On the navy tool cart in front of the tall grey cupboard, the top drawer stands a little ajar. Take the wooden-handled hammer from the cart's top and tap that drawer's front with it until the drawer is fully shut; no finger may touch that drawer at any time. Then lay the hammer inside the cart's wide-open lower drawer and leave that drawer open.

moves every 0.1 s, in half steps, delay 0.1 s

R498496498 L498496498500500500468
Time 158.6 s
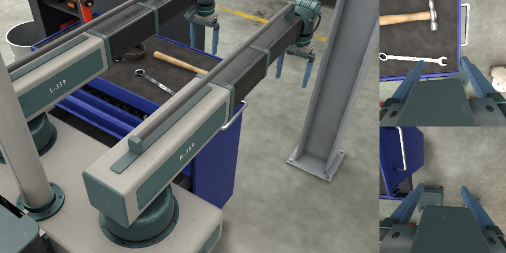C544 R583695504500600501582501442080e569632483 L515695553500600500582500442080e500632532

L498496502500506500500
L498496510500516500500
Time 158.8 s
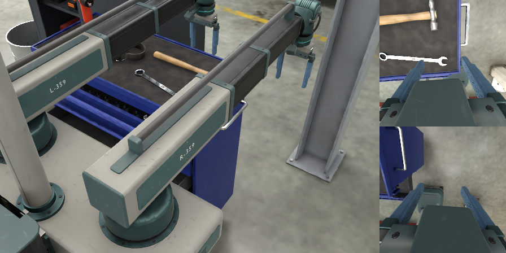C544 R583695504500600501581501442080e569632483 L515695553500600500581500441080e500632532

L498496518500528500500
L498496526500538500500
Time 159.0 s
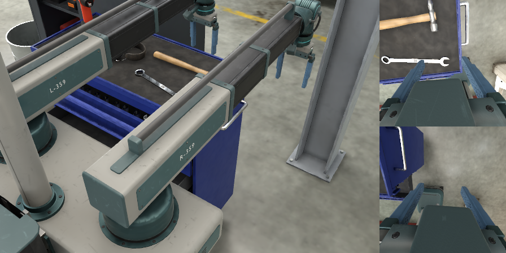C544 R583695504500600501581501442080e569632483 L515695555500600500574500433065e500632534

L498496534500550500500
L496496542500562500500
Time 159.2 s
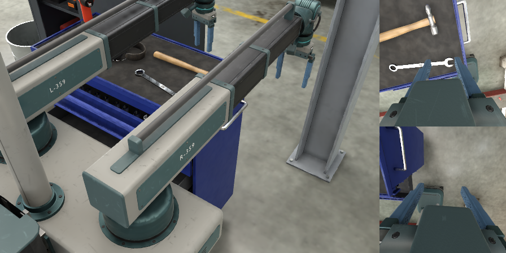C544 R583695504500600501582501442080e569632483 L515695559500600500561500421048e500632538

L497496548502568500500
L497496550502570500500
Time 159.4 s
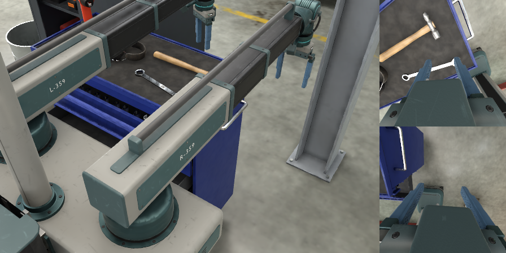C544 R583695504500600501582501442080e569632483 L515695563500600500546500411048e500632540

L497496548500572500500
L497496548500570500500
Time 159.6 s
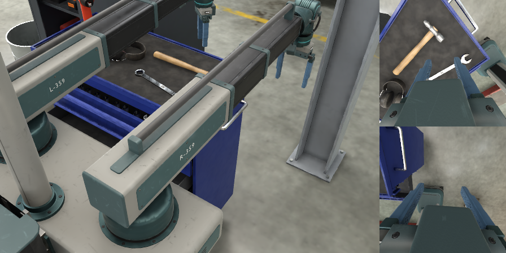C544 R583695504500600501582501442080e569632483 L514695569500600500515500401048e500632548

L497496548500570500500
L497496548500570500500
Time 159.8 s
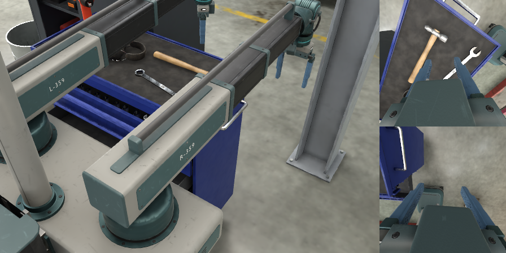C544 R583695504500600501582501442080e569632483 L514695575500600500489500401048e500632553

L498496544500566500500
L498496536502554500500
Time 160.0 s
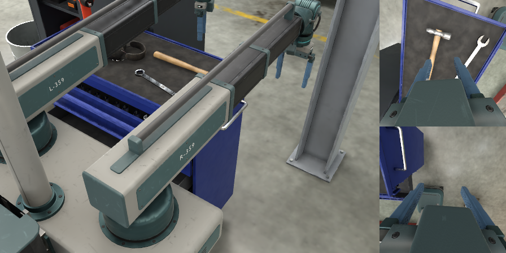C544 R583695504500600501582501442080e569632483 L514695580500600499464499407048e500632558

L496496528502542500500
L496494520500532500500
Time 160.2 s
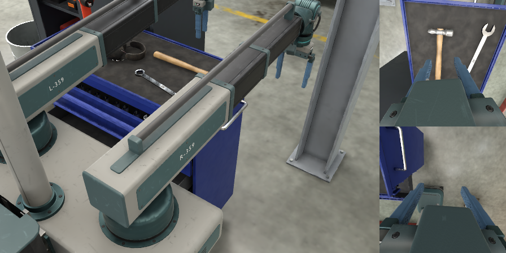C544 R583695504500600501582501442080e569632483 L514695583500600500450500414048e500632561

L498494510500520500500
hold
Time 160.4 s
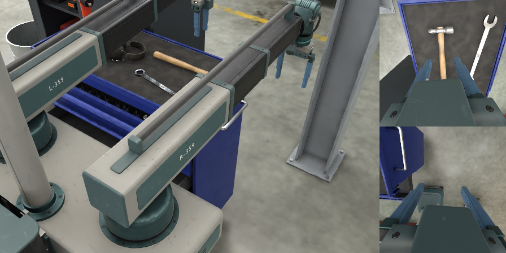C544 R583695504500600501582501442080e569632483 L514695585500600500443500418048e500632563

hold
L500494498
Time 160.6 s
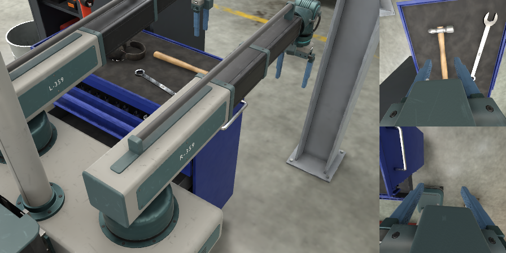C544 R583695504500600501582501442080e569632483 L514695585500600500442500419048e500632563

R500500498 L500498500
R500508498e502514502 L498508498e502514502
R500522498e502526502 L498522498e500526502
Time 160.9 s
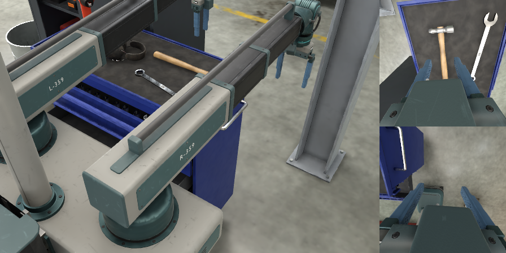C544 R583695504500600501582501442080e569633483 L514696585500600500442500418048e500633563

R498534498e500538502 L498534498e500538502
R498546498e500544502 L500546498e502544502
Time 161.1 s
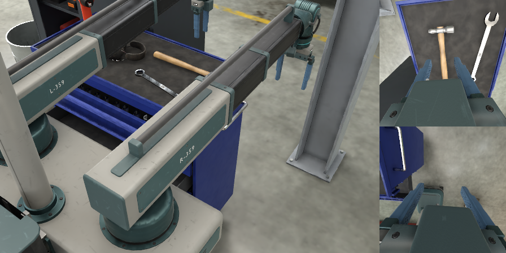C544 R583699504500600501582501442080e569637483 L514699585500600500442500418048e500637563

R498554498e500546502 L500554498e502546502
R500554498e502544502 L500554498e502544502
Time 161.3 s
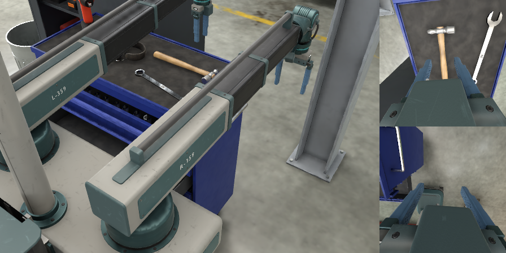C544 R583704504500600501582501442080e569642483 L514704585500600500442500418048e500642563

R500554498e502544502 L498554498e500544502
R500554498e502544502 L498552498e500544502
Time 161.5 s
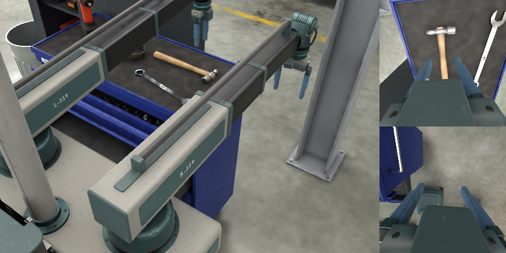C544 R583709504500600501582501442080e569647483 L514709585500600500442500418048e500647563

R498554498e500544502 L498554498e500544502
R498552498e500544502 L500552498e502544502
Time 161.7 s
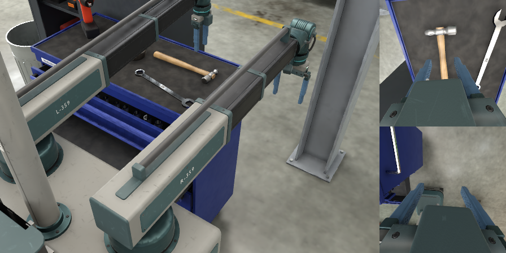C544 R583714504500600501582501442080e569652483 L514714585500600500442500418048e500652563

R498552498e500544502 L500552498e502544502
R500554498e502544502 L500554498e502544502
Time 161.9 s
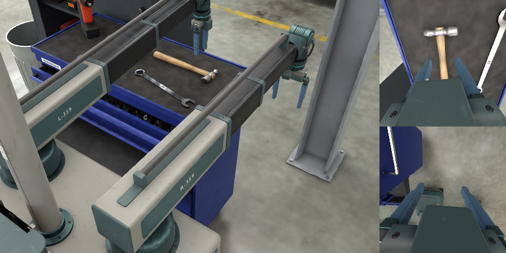C544 R583719504500600501582501442080e569657483 L514719585500600500442500418048e500657563

R500554498e502544502 L498554498e500544502
R498554498e502544502 L498552498e500544502
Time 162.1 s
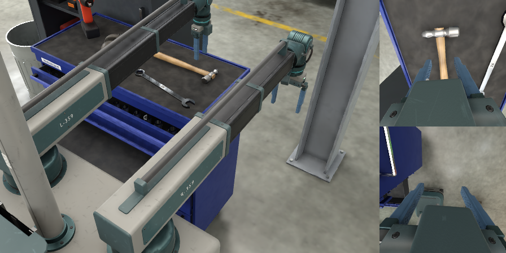C544 R583724504500600501582501442080e569662483 L514724585500600500442500418048e500662563

R498550498e500544502 L498550498e500544502
R498542498e500546502 L500542498e502546502
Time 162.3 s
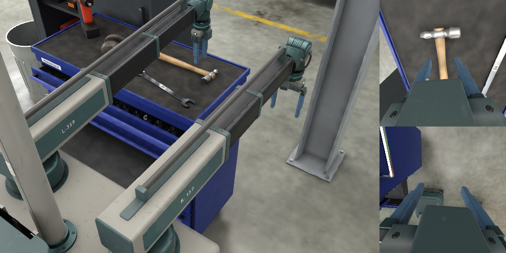C544 R583729504500600501582501442080e569667483 L514729585500600500442500418048e500667563

R500528498e502532502 L500528498e502532502
hold
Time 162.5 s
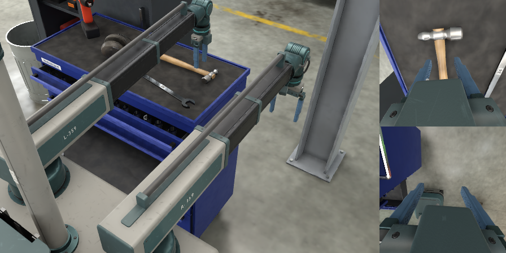C544 R583734504500600501582501442080e569671483 L514734585500600500442500418048e500671563

hold
hold
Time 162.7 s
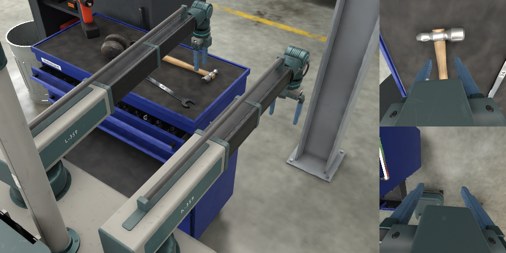C544 R583734504500600501582501442080e569671483 L514734585500600500442500418048e500671563

hold
hold
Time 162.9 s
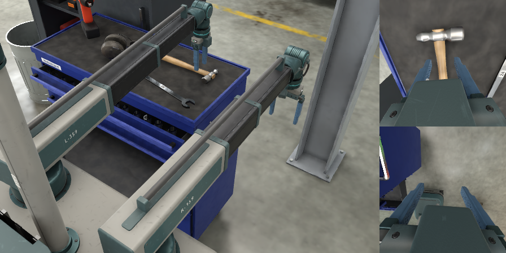C544 R583734504500600501582501442080e569671483 L514734585500600500442500418048e500671563

R498500498 L498500498
R498514498e500518502 L498514498e500518502
R500530500e502534502 L498530498e500534502
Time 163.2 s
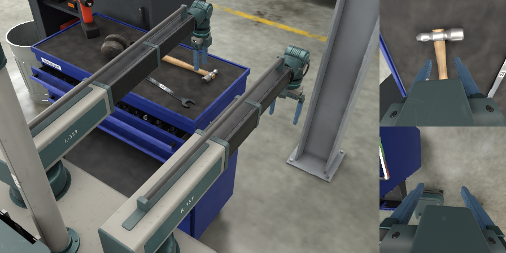C544 R583735504500600501582501442080e569673483 L514735585500600500442500418048e500673563

R500540500e502542502 L500538500e502542502
R500536498e500540502 L500536500e502540502
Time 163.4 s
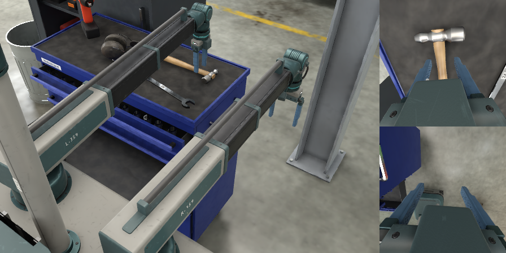C544 R583739504500600501582501442080e569677483 L514739585500600500442500418048e500677563

R498522498e500526500 L500522498e502526502
hold
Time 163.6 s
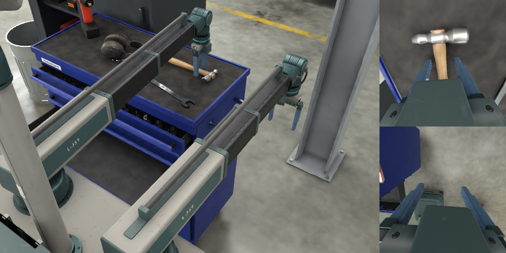C544 R583743504500600501582500442080e569680483 L514743585500600500442500418048e500680563

hold
L498492498
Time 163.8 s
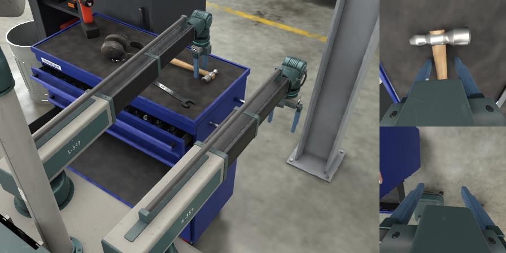C544 R583744504500600501582501442080e569681483 L514744585500600500442500418048e500681563

hold
hold
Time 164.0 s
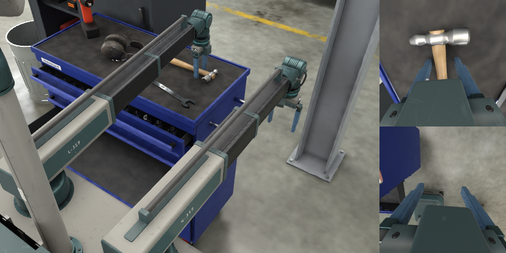C544 R583744504500600501582501442080e569680483 L514744585500600500442500418048e500680563

L502494502500500500460
L502494504500502500460
L502494502500502500460
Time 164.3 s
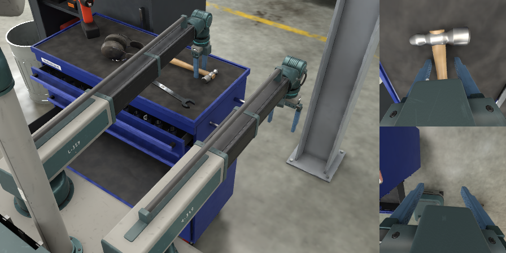C544 R583744504500600501582501442080e569680483 L514744586500600500442500418048e501680564

hold
hold
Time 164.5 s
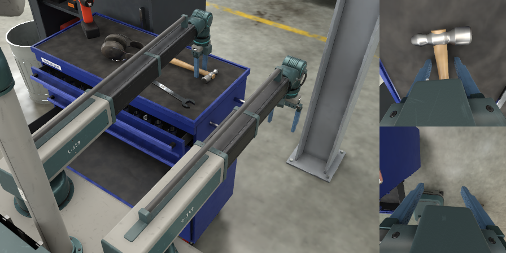C544 R583744504500600501582501442080e569680483 L514744586500600500441500419040e501680564

L500494498500500500467
hold
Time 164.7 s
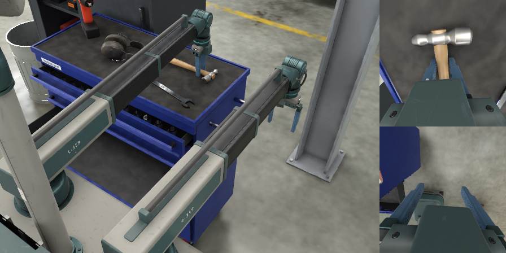C544 R583744504500600501582501442080e569680483 L514744586500600500441500419024e501680564

hold
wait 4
R500490498 L498490498
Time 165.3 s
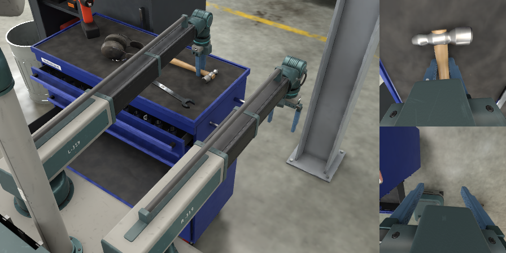C544 R583744504500600501582501442080e569680483 L514744586500600500441500419023e501680564

R500478498e502482500 L498476498e500482500
R498460496e502466500 L498460498e500466500
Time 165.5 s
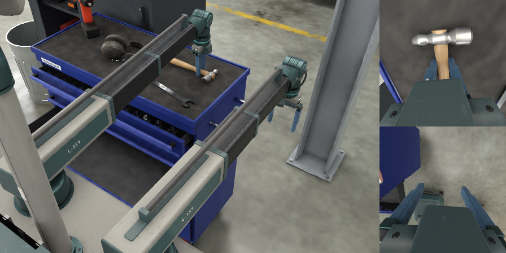C544 R583742504500600501582501442080e569679483 L514742586500600500441500419023e501679564

R498448496e500458502 L498448496e500458500
R498448498e502454502 L498444496e500454500
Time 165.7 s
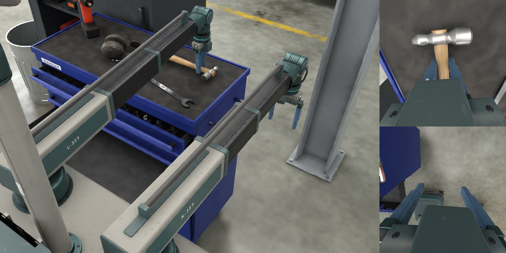C544 R583737504500600501582501442080e569674483 L514738586500600500441500419023e501674563

R500456498e502462502 L500454498e502462502
R500474498e502480502 L500472498e502480502
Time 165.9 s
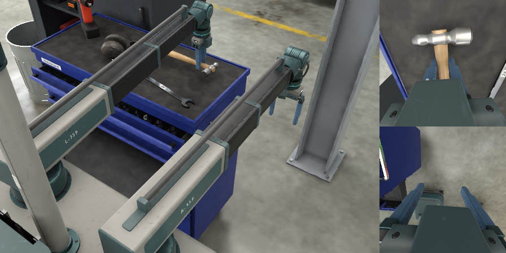C544 R583733504500600501582501442080e569670483 L514733586500600500441500419023e501670563

Re502496502 L500488498e502496502
Le500502502
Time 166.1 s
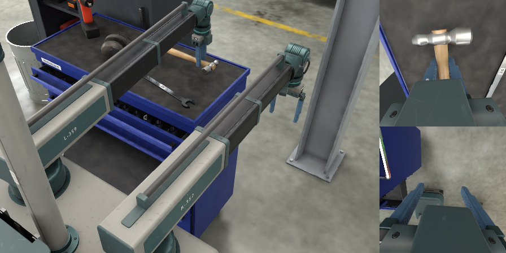C544 R583732504500600501582501442080e569669483 L514732586500600500441500419023e501669563

R498498498
hold
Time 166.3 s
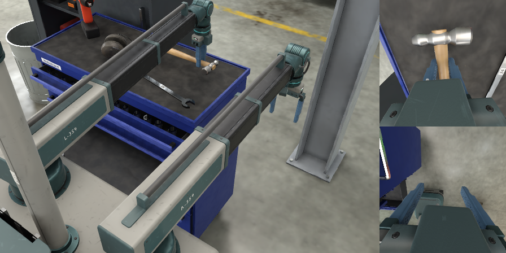C544 R583732504500600501582501442080e569669483 L514732586500600500441500419023e501669563

hold
L492492490502492498500
L480492480502482498500
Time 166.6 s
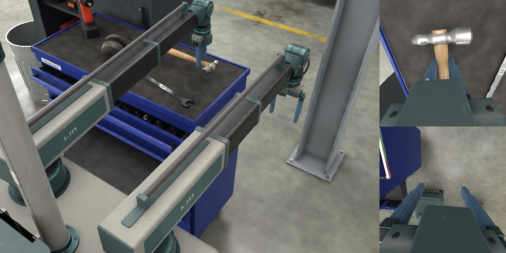C544 R583732504500600501582501442080e569669483 L514732585500600500443500418023e500669563

L466492466502470498500
L456492456502460498500
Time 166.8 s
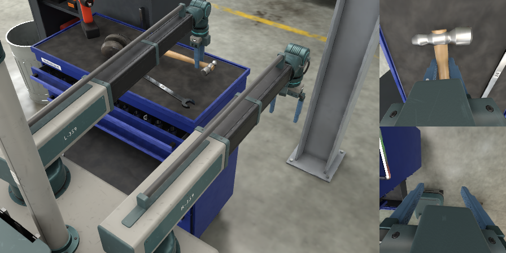C544 R583732504500600501582501442080e569669483 L510732582501600501452501412023e497669559

L441492443504448496500
L427492435504436494500
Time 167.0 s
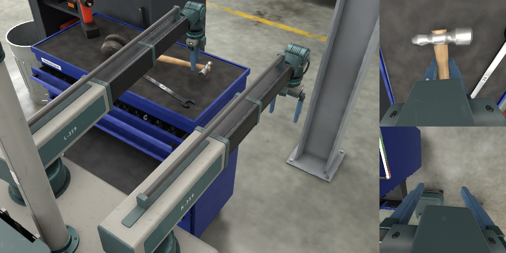C544 R583732504500600501582501442080e569669483 L505732577502600503470503405023e491669552

L417492431504432492500
L415492431502430492500
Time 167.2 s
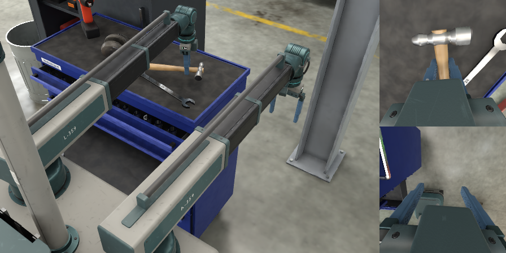C544 R583732504500600501582501442080e569669483 L496732570504600505495505400023e481669543

L415492431502430492500
L411492433502428490500
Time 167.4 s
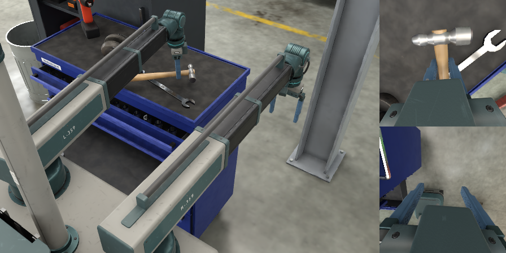C544 R583732504500600501582501442080e569669483 L487732562505600507522506403023e472669535

L409492437502430490500
L407492437500430490500
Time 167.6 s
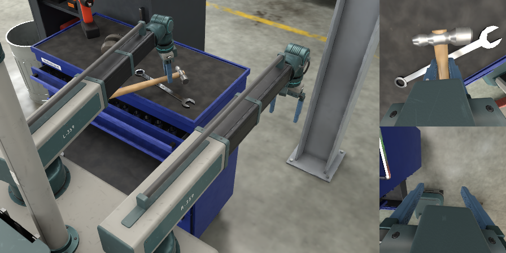C544 R583732504500600501582501442080e569669483 L477732556507599510547505412023e462669526

L407492439500430488500
L403492441500430488500
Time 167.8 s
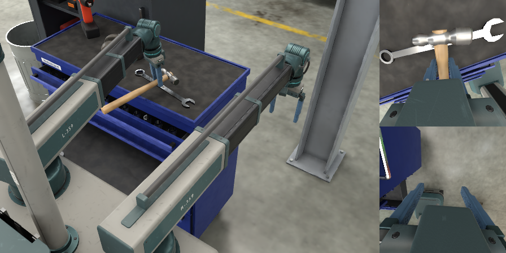C544 R583732504500600501582501442080e569669483 L467731549508599512569503428023e452669518

L399492441498430486500
L397492443498430486500
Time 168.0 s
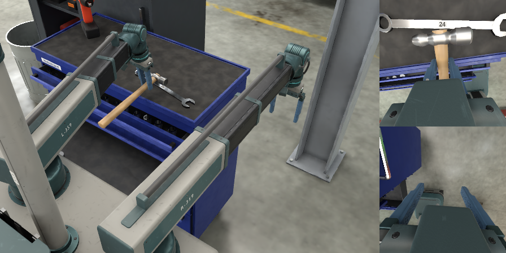C544 R583732504500600501582501442080e569669483 L456731543510599514586498448023e442669510

L397492445498430486500
L395492445498430486500
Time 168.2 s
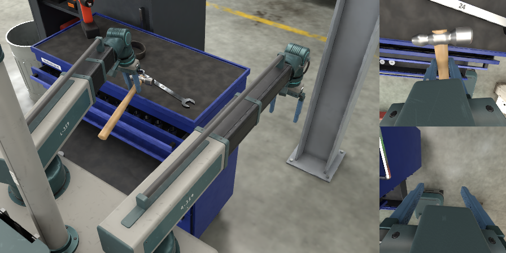C544 R583732504500600501582501442080e569669483 L445731538512598516596493472023e432669503

L391492445498430484500
L391492449496432484500
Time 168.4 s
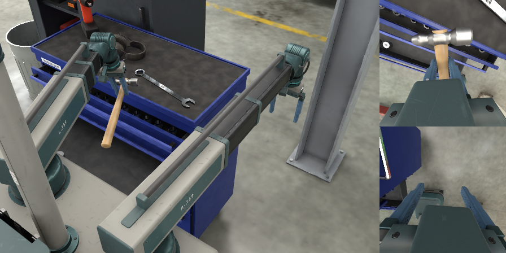C544 R583732504500600501582501442080e569669483 L434730532513597518599487498023e421669495

L399492455496438484500
L416492463496448486500
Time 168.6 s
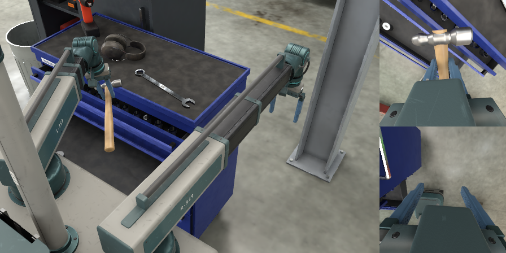C544 R582732504500600501582501442080e569669483 L423730527515597520596481522023e412669489

L434492471498460490500
L452494479498472494500
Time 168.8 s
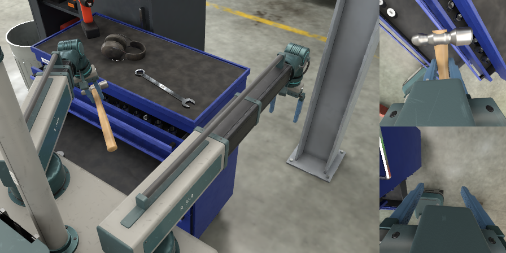C544 R582732504500600501582501442080e569669483 L415730524516596521590477537023e406669485

L472494486498484496500
L488494494
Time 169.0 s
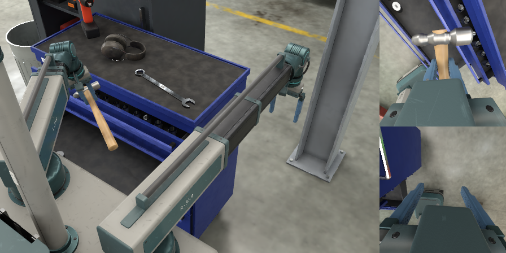C544 R582732504500600501582501442080e569669483 L412730523516596521587476543023e404669484

hold
L500494498502500502500
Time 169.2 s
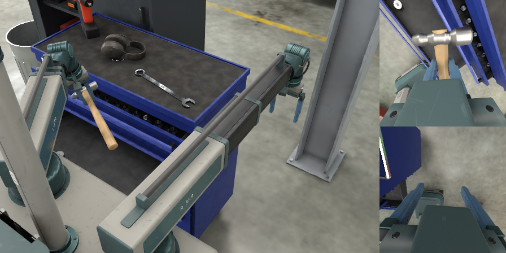C544 R583732504500600501582501442080e569669483 L411730523516596521586476544023e402669484

hold
hold
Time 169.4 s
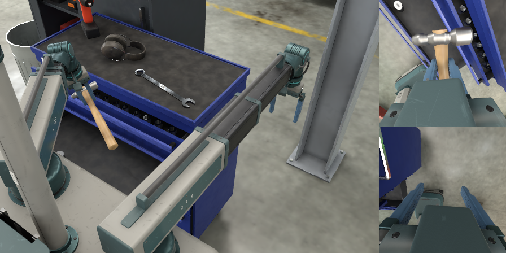C544 R583732504500600501582500442080e569669483 L411730523516596522586476544023e403669483

hold
R500500498 L500498498
R500508498e500512500 L500506496e498512500
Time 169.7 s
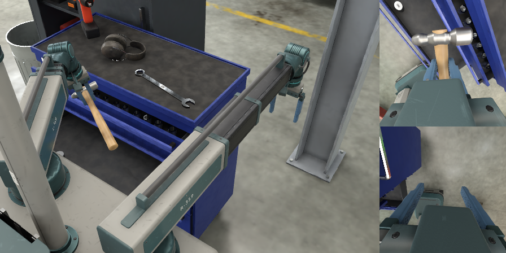C544 R582732504500600501582500442080e569669483 L411730523516596522586476544023e403669483

R500520498e500524500 L500518496e498524498
R500532498e500534500 L500530498e498534500
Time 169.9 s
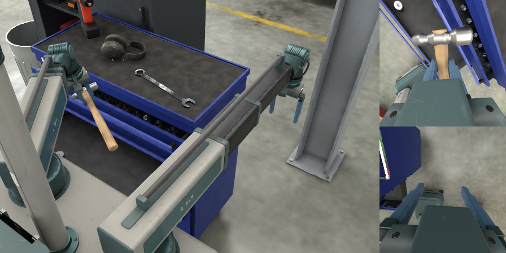C544 R583734504500600501582500442080e569671483 L412732523516596522587476544023e403671483

R500542498e500542500 L500538498e500542502
R500550498e500544500 L500546498e500544504
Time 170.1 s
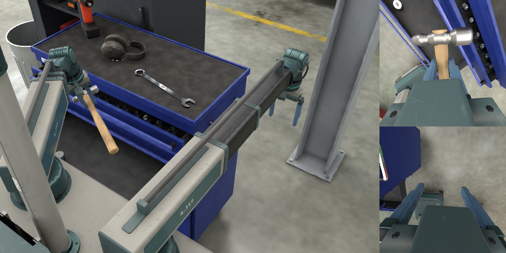C544 R583739504500600501582500442080e569676483 L412736523516596522586476544023e403676483

R500554496e500544500 L500550498e502544506
R500554496e500544500 L500550498e500544504
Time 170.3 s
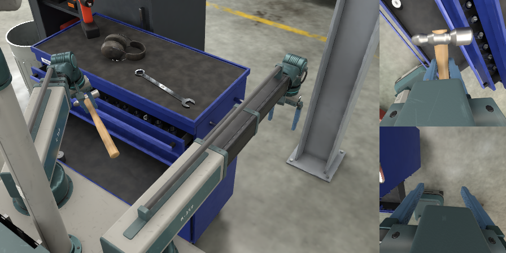C544 R583744504500600501582500442080e569681483 L412742523515597521587477544023e403681484

R500554498e500544500 L500552496502498498500e500544502
R500552498e500544500 L498550496e500544500
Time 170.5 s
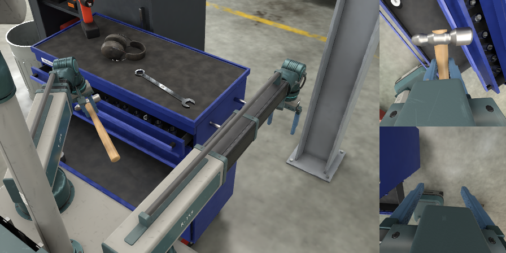C544 R583749504500600501582500442080e569686483 L412747523515597521586477545023e403686484

R498556498e500544500 L498552498e500544502
R498554498e500544500 L500552498e500544502
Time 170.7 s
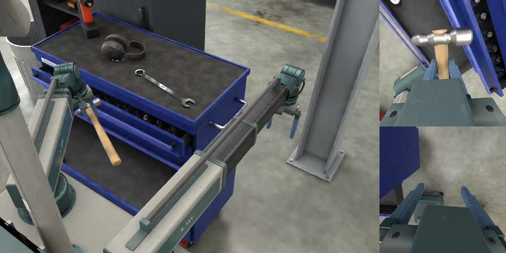C544 R583754504500600501582501442080e569691483 L411752523515597521586477545023e403691484

R500554498e500544500 L500552498e500544502
R500554498e500544500 L500550496e500544500
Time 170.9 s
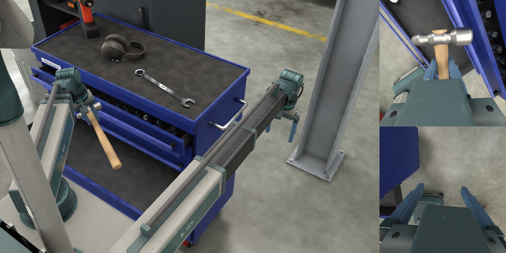C544 R582759504500600501582501442080e569696483 L412757523515597521586477545023e403696484

R500554498e500544500 L500550496e500544500
R500554498e500544500 L500550498e500544502
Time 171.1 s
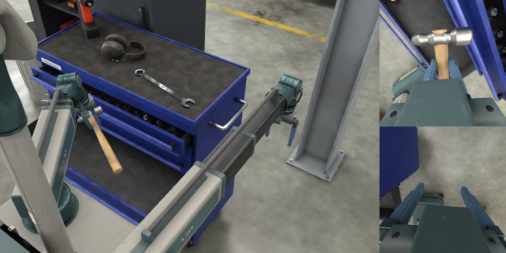C544 R582764504500600501582500442080e569701483 L412762523515597521586477545023e403701484

R500556498e500544500 L500552498e500544504
R500556496e500544500 L500552498e500544502
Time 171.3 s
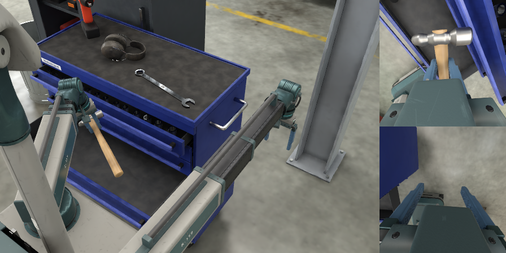C544 R583769504500600501582500442080e569706483 L412767523515597521586477545023e403706484

R500554496e500544500 L500550498e500544502
R500554498e500544500 L500550498e500544502
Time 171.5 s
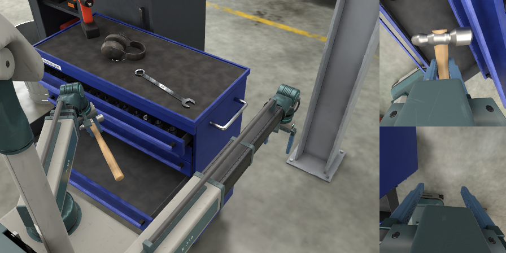C544 R583774504500600501582500442080e569711483 L412772523515597521586477545023e403711484

R500554498e500544500 L498550498e500544500
R500552498e500544500 L498548498e498544500
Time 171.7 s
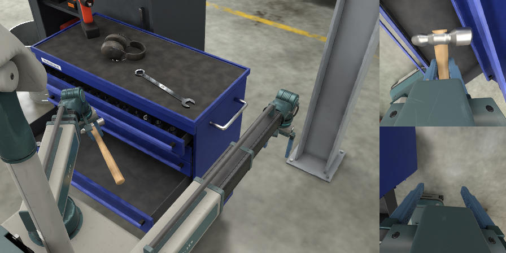C544 R583779504500600501582500442080e569716483 L412777523515597521586477545023e403716484

R500546498e500544500 L500542498e498544498
R500536498e500538500 L500532498e498538496
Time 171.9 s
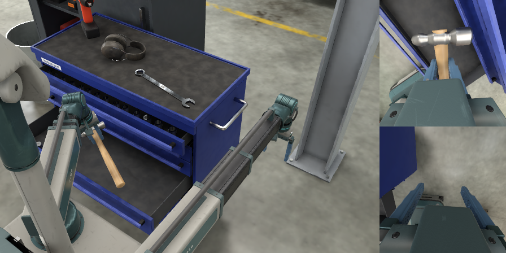C544 R583784504500600501582500442080e569721483 L412782523515596522586476545023e403721484

R498520498e500524500 L500516498e500524498
Re500508500 L500502496e500508500
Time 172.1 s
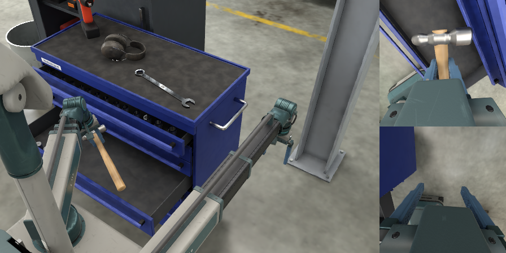C544 R583787504500600501582501442080e569724483 L412784523516596522586475545023e403724483

Le500502502
hold
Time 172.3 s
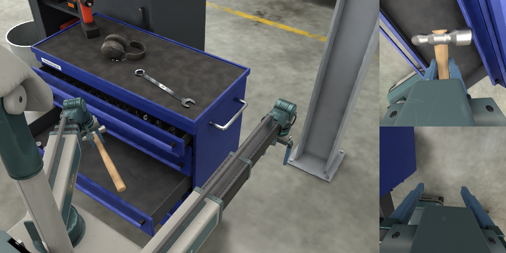C544 R582787504500600501582501442080e569724483 L412784523516596522586476545023e403724483

hold
L514496520
L530496544
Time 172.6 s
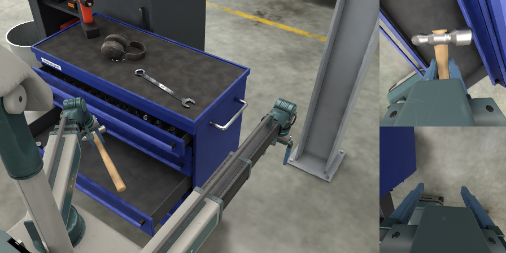C544 R582787504500600501582500442080e569724483 L412784523516596522586476545023e404724484

L547496567
L551496569
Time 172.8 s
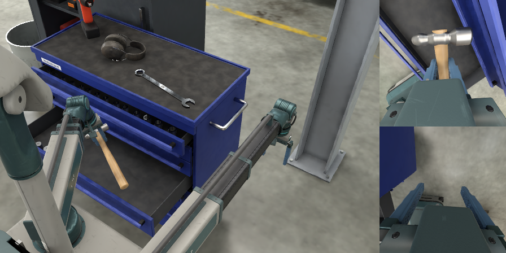C544 R582787504500600501582500442080e569724483 L416784529515596522586476545023e407724492

R500498498 L520494528
L492494488
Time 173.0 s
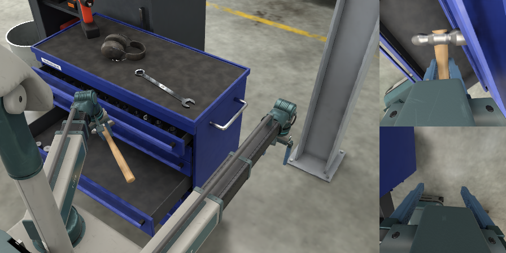C544 R582787504500600501582500442080e569724483 L421784536515596522586476545023e410724496

L504494504
L532494542
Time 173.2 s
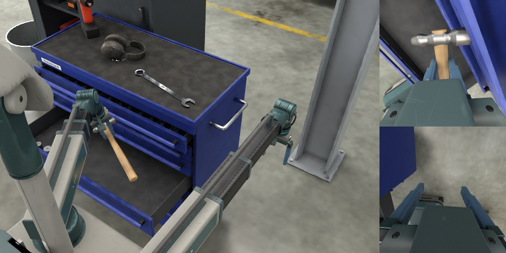C544 R582787504500600501582500442080e569724483 L419784534516596522586476545023e409724495

L518496524
L492494490
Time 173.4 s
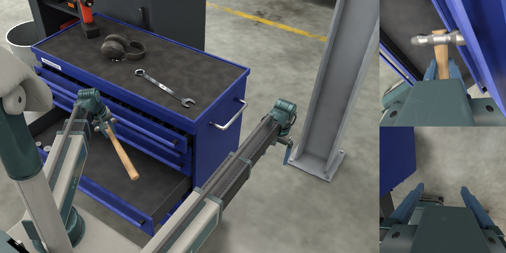C544 R583787504500600501581501442080e569724483 L423784539515596522586476545023e412724500

L504494504
L535494546
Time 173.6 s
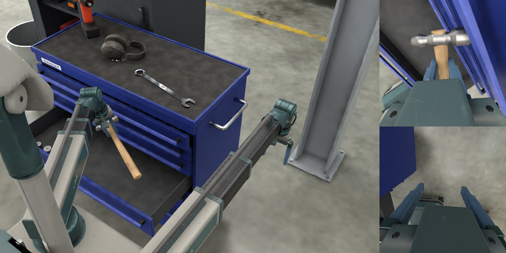C544 R582787504500600501582500442080e569724483 L422784537516596522586475545023e411724499

L535496548
hold
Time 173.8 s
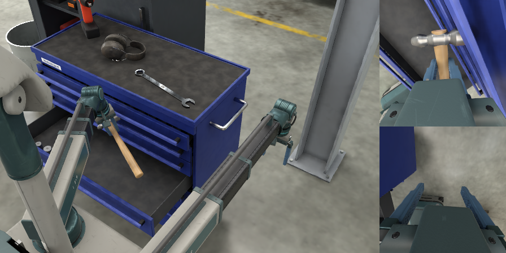C544 R582787504500600501582500442080e569724483 L426784543515596522586476545024e415724505

L496496494498496500500
L488498484494490502500
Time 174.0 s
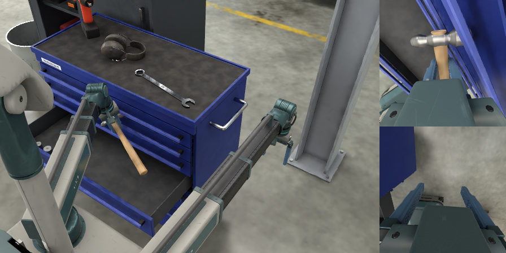C544 R582787504500600501582500442080e569724483 L427784545516596522586476545023e415724505

L482502474488480504500
L476502468484474504500
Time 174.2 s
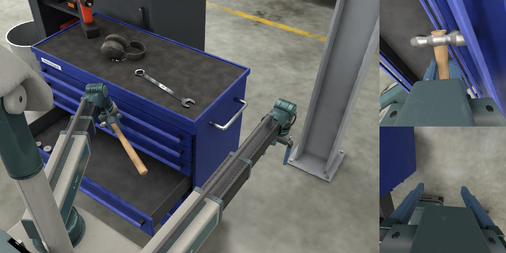C544 R582787504500600501582500442080e569724483 L426785543513597519584478550023e415724505

L474502464482474506500
L474500462482474508500
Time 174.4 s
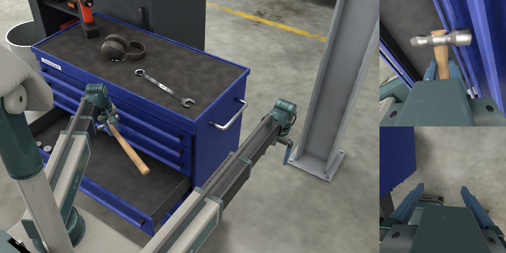C544 R582787504500600501582501442080e569724483 L423786539510598514578483560023e414724505

L474500462484472508500
L474498464484472508500
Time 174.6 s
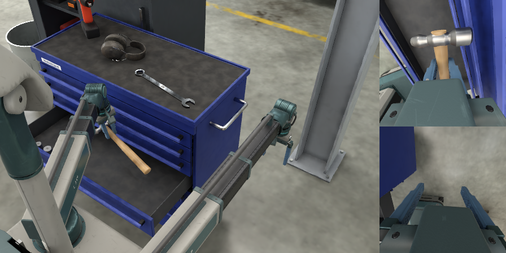C544 R582787504500600501581500442080e569724483 L420786536506599508572490568023e414724504

L478496472488478508500
L484496480492484506500
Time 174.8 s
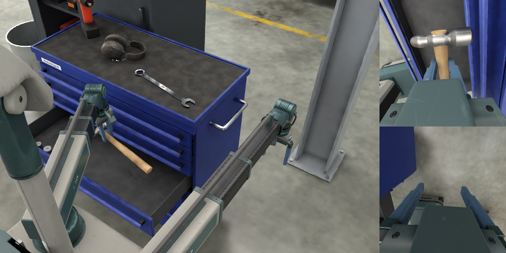C544 R582787504500600501582500442080e569724483 L417787532502600503565496576023e414724504

L492494488496492504500
hold
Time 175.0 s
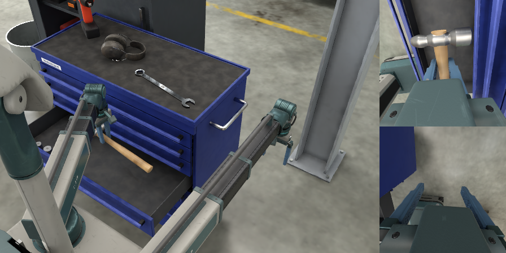C544 R582787504500600501582500442080e569724483 L416787530500600501561499579023e414724504

hold
hold
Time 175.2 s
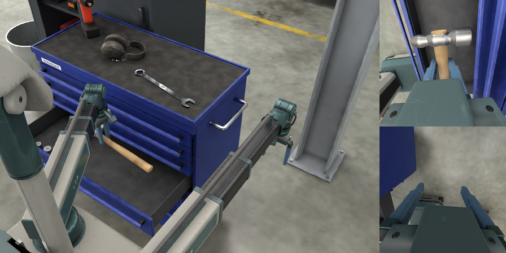C544 R582787504500600501582500442080e569724483 L416787530500600500561500579023e414724504

R500502498 L500500498
R500510498e500514500 L500508498e500514502
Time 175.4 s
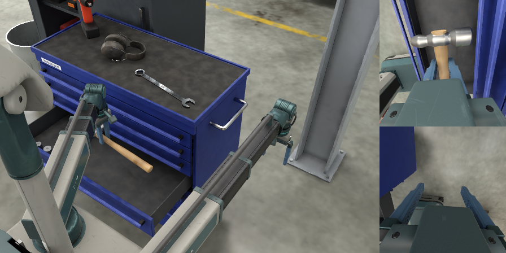C544 R582787504500600501582500442080e569724483 L416787530500600500561500579023e414724504

R500520498e500524500 L500518498e500524502
R500530498e500534500 L500528498e500534502
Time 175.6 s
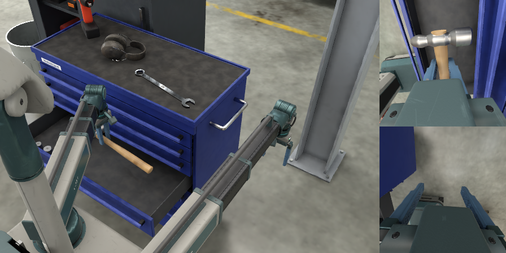C544 R582789504500600501582500442080e569726483 L416789530500600500561500579023e414726504

R500540498e500540500 L500538498e500540502
R500548498e500544500 L500546498500500500500e500544502
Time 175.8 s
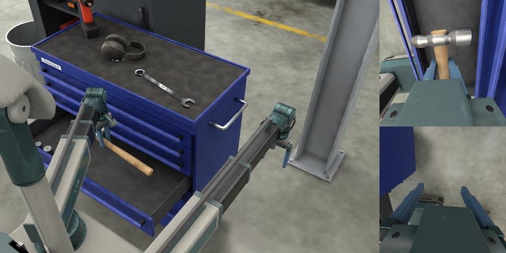C544 R582794504500600501582500442080e569731483 L416794530500600500561500579023e414731504

R500554498e500546500 L500552498e500546502
R500554498e500546500 L500552498e500546502
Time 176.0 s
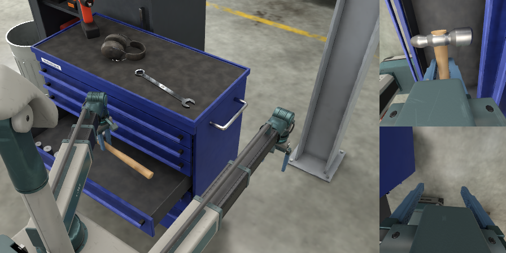C544 R582799504500600501582500442080e569736483 L416799530500600500561500579023e414736504

R500554498e500544500 L500552498e500544502
R500552498e500544500 L500550498e500544502
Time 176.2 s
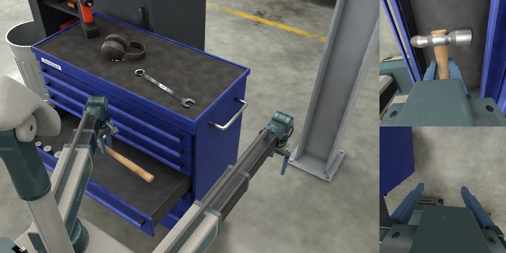C544 R582804504500600501582500442080e569741483 L416804530500600500561500579023e414741504

R500554498e500544500 L500552500e500544502
R500554498e500544500 L500552500e500544502
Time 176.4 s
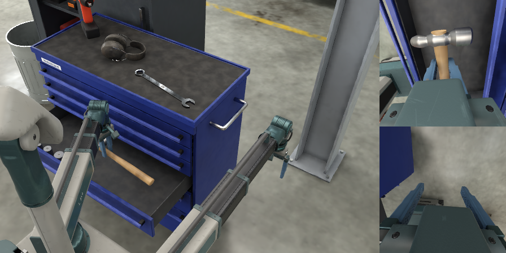C544 R582809504500600501582500442080e569746483 L416809530500600500561500579023e414746505

R500554498e500544500 L500552498e500544502
R500554498e500544500 L500552498e500544500
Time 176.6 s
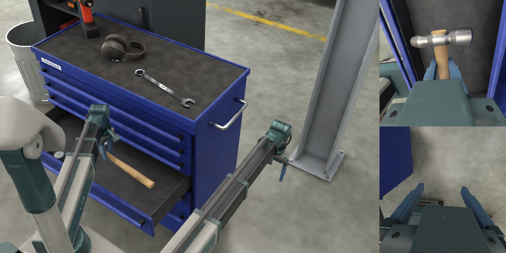C544 R583814504500600501582500442080e569751483 L416814530500600500561500579023e414751505

R500554498e500544500 L500552498e500544500
R500554498e500544500 L500550498e500544500
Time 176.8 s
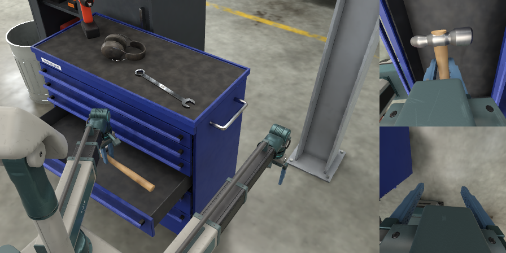C544 R583819504500600501582500442080e569756483 L416819530500600500561500579023e414756505

R500556498e500544500 L500552498e500544500
R500554498e500544500 L500552498e500544502
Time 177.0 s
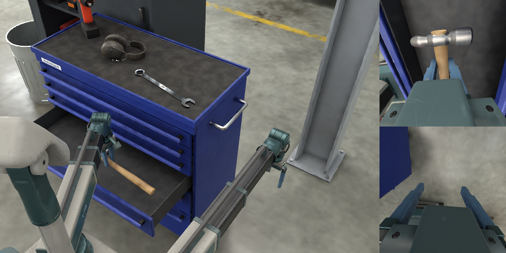C544 R583824504500600501582500442080e569761483 L416824530500600500561500579023e414761505

R500554498e500544500 L500550498e500544502
R500554498e500544500 L500552498e500544502
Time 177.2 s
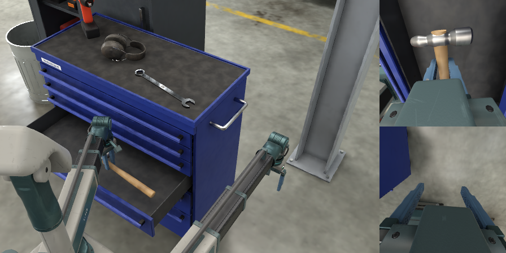C544 R583829504500600501582500442080e569766483 L416829530500600500561500579023e414766505

R500552500e500544500 L500550500e500544502
R500554500e500544502 L500552500e500544502
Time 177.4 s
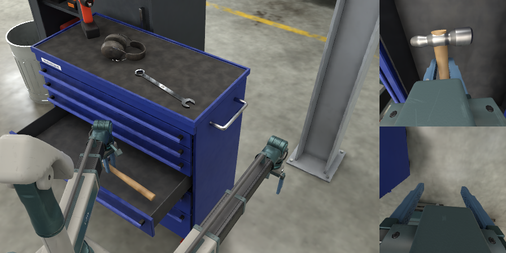C544 R583834504500600501582500442080e569771483 L416834530500600500561500579023e414771505

R498554498e500544500 L498550498e500544500
R498552498e500544500 L498550498e500544500
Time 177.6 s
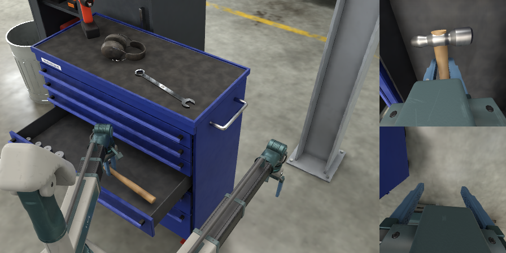C544 R583839504500600501582500442080e569776483 L416839530500600500561500579023e414776505

R500550498e500544500 L500548498e500544500
R500544500e500544500 L500542498e500544500
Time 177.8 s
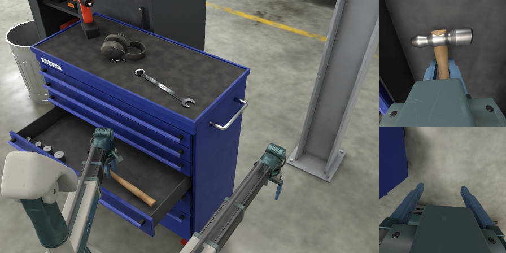C544 R582844504500600501582501442080e569781483 L416844530500600500561500579023e414781505

R500536498e500540500 L500532498e500540500
R500522498e500526500 L500520500e500526502
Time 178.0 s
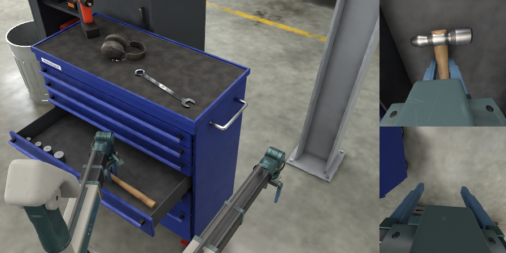C544 R582848504500600501582500442080e569785483 L416848530500600500561500579023e414785505

R500506498e500510500 Le500510502
Re500504500
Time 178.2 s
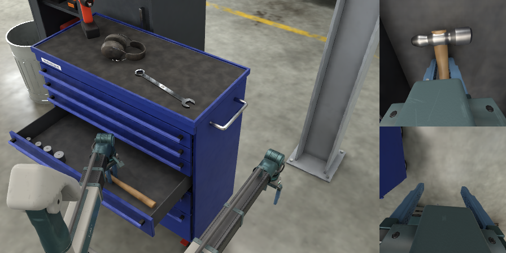C544 R583850504500600501582500442080e569787483 L416849530500600500561500579023e414787505

L500494498
hold
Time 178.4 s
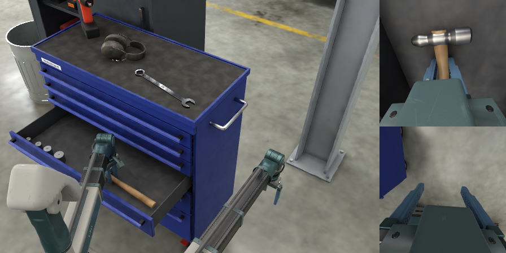C544 R583849504500600501582500442080e569786483 L416849530500600500561500579023e414786505

hold
L500498498500500500537
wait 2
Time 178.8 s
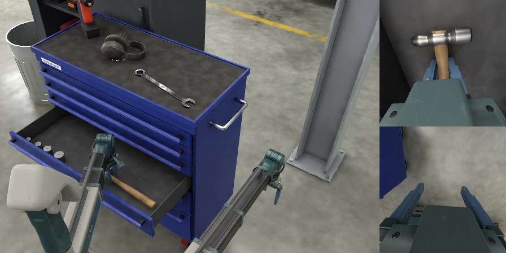C544 R583849504500600501582500442080e569787483 L416849530500600500561500579027e414787505

hold
hold
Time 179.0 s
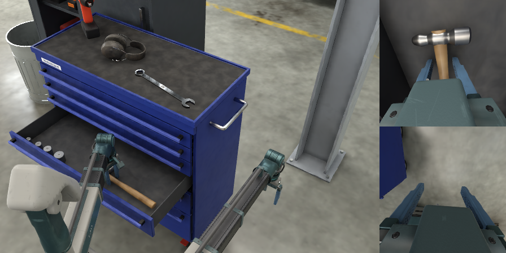C544 R582849504500600501582501442080e569786483 L416849530500600500561500579056e414786505

hold
hold
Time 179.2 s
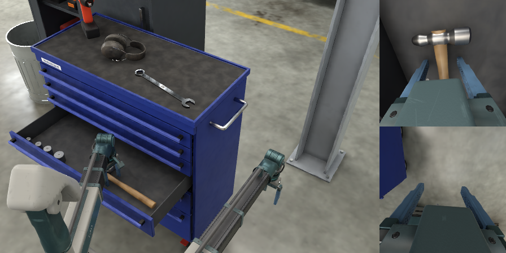C544 R582849504500600501582501442080e569787483 L416849530500600500561500579060e414787505

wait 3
R500494498 L500494500
R500482498e500486500 L500484500e500486500
R500468500e500472500 L500468498e500472500
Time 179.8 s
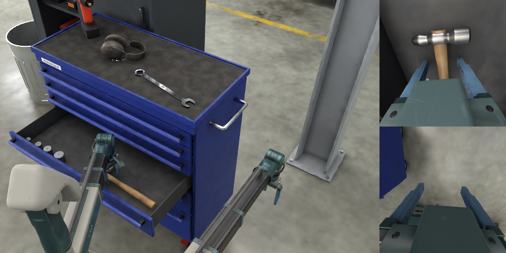C544 R583848504500600501582501442080e569785483 L416848530500600500561500579060e414785505

R500452500e500460500 L498454498e500460500
R500442498e500454500 L498442498e500454500
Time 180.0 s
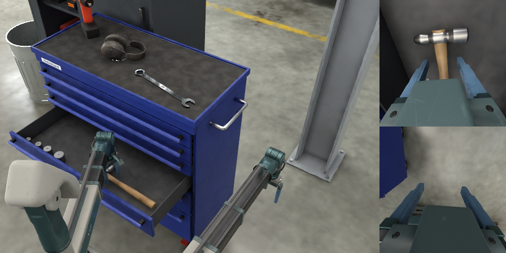C544 R583845504500600501582501442080e569784483 L416845530500600500561500579060e414784505

R500436498e500454500 L500436500e500454500
R500440498e500454500 L500440500e500454500
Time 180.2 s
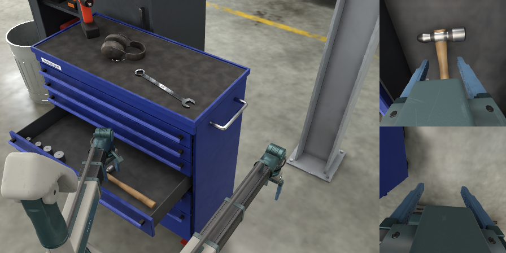C544 R583839504500600501582500442080e569776483 L416839530500600500561500579060e414776505

R500440500e500456500 L500440498e500456500
R498438500e500456500 L500438498e500456500
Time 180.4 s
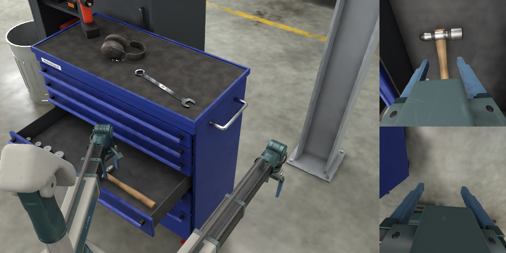C544 R583834504500600501582500442080e569771483 L416834530500600500561500579060e414771505

R498438498e500456500 L500438498e500456500
R500438498e500456500 L500438498e500456500
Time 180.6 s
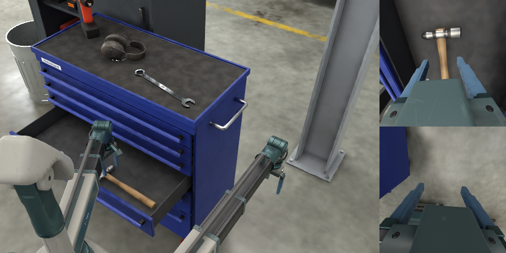C544 R582829504500600501582501442080e569766483 L416829530500600500561500579060e414766505

R500440498e500456500 L500440498e500456500
R500442500e500456500 L500442500e500456500
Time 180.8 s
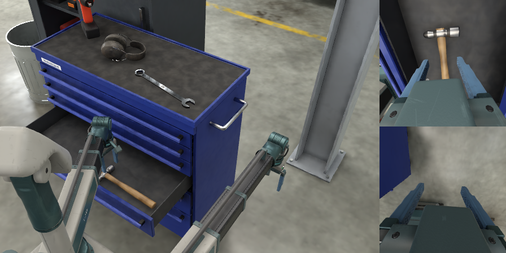C544 R583824504500600501582501442080e569761483 L416824530500600500561500579060e414761505

R500448498e500456500 L500448500e500456502
R500462498e500464500 L500462498e500464500
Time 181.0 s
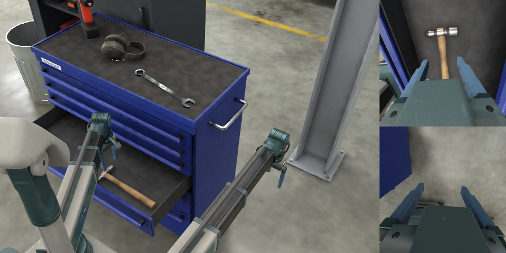C544 R583819504500600501582501442080e569756483 L416819530500600500561500579060e414756505

R500480498
hold
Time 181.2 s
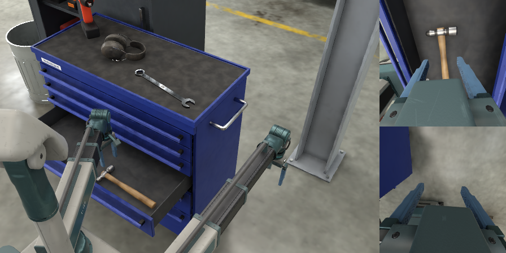C544 R583817504500600501582500442080e569754483 L416817530500600500561500579060e414754505

hold
hold
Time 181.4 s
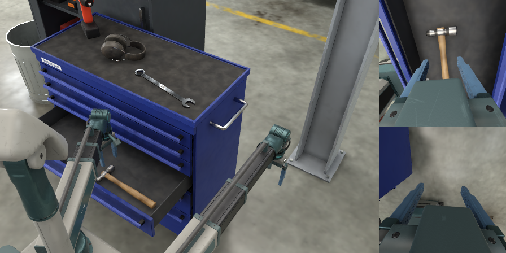C544 R583817504500600501582500442080e569754483 L416817530500600500561500579060e414754505

hold
hold
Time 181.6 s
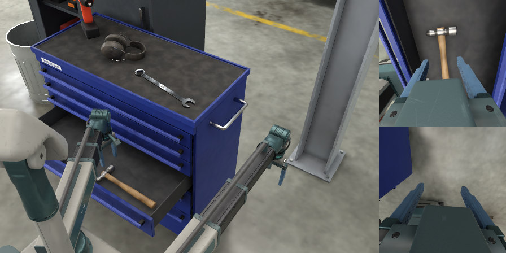C544 R583817504500600501582500442080e569754483 L416817530500600500561500579060e414754505

hold
hold
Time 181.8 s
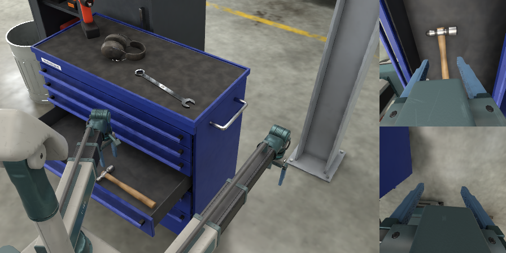C544 R583817504500600501582500442080e569754483 L416817530500600500561500579060e414754505

hold
hold
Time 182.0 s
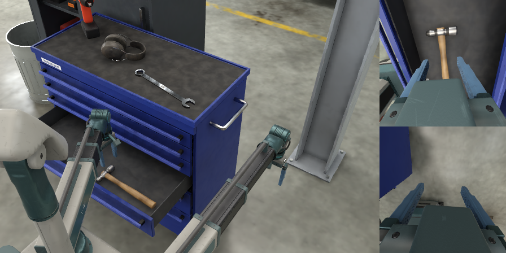C544 R583817504500600501582500442080e569754483 L416817530500600500561500579060e414754505

hold
hold
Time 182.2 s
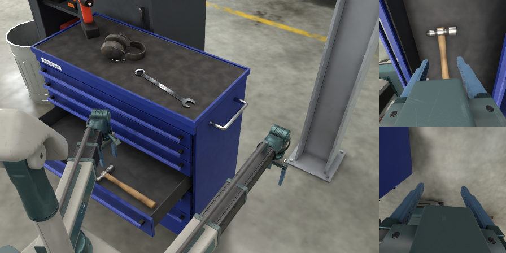C544 R583817504500600501582500442080e569754483 L416817530500600500561500579060e414754505

done
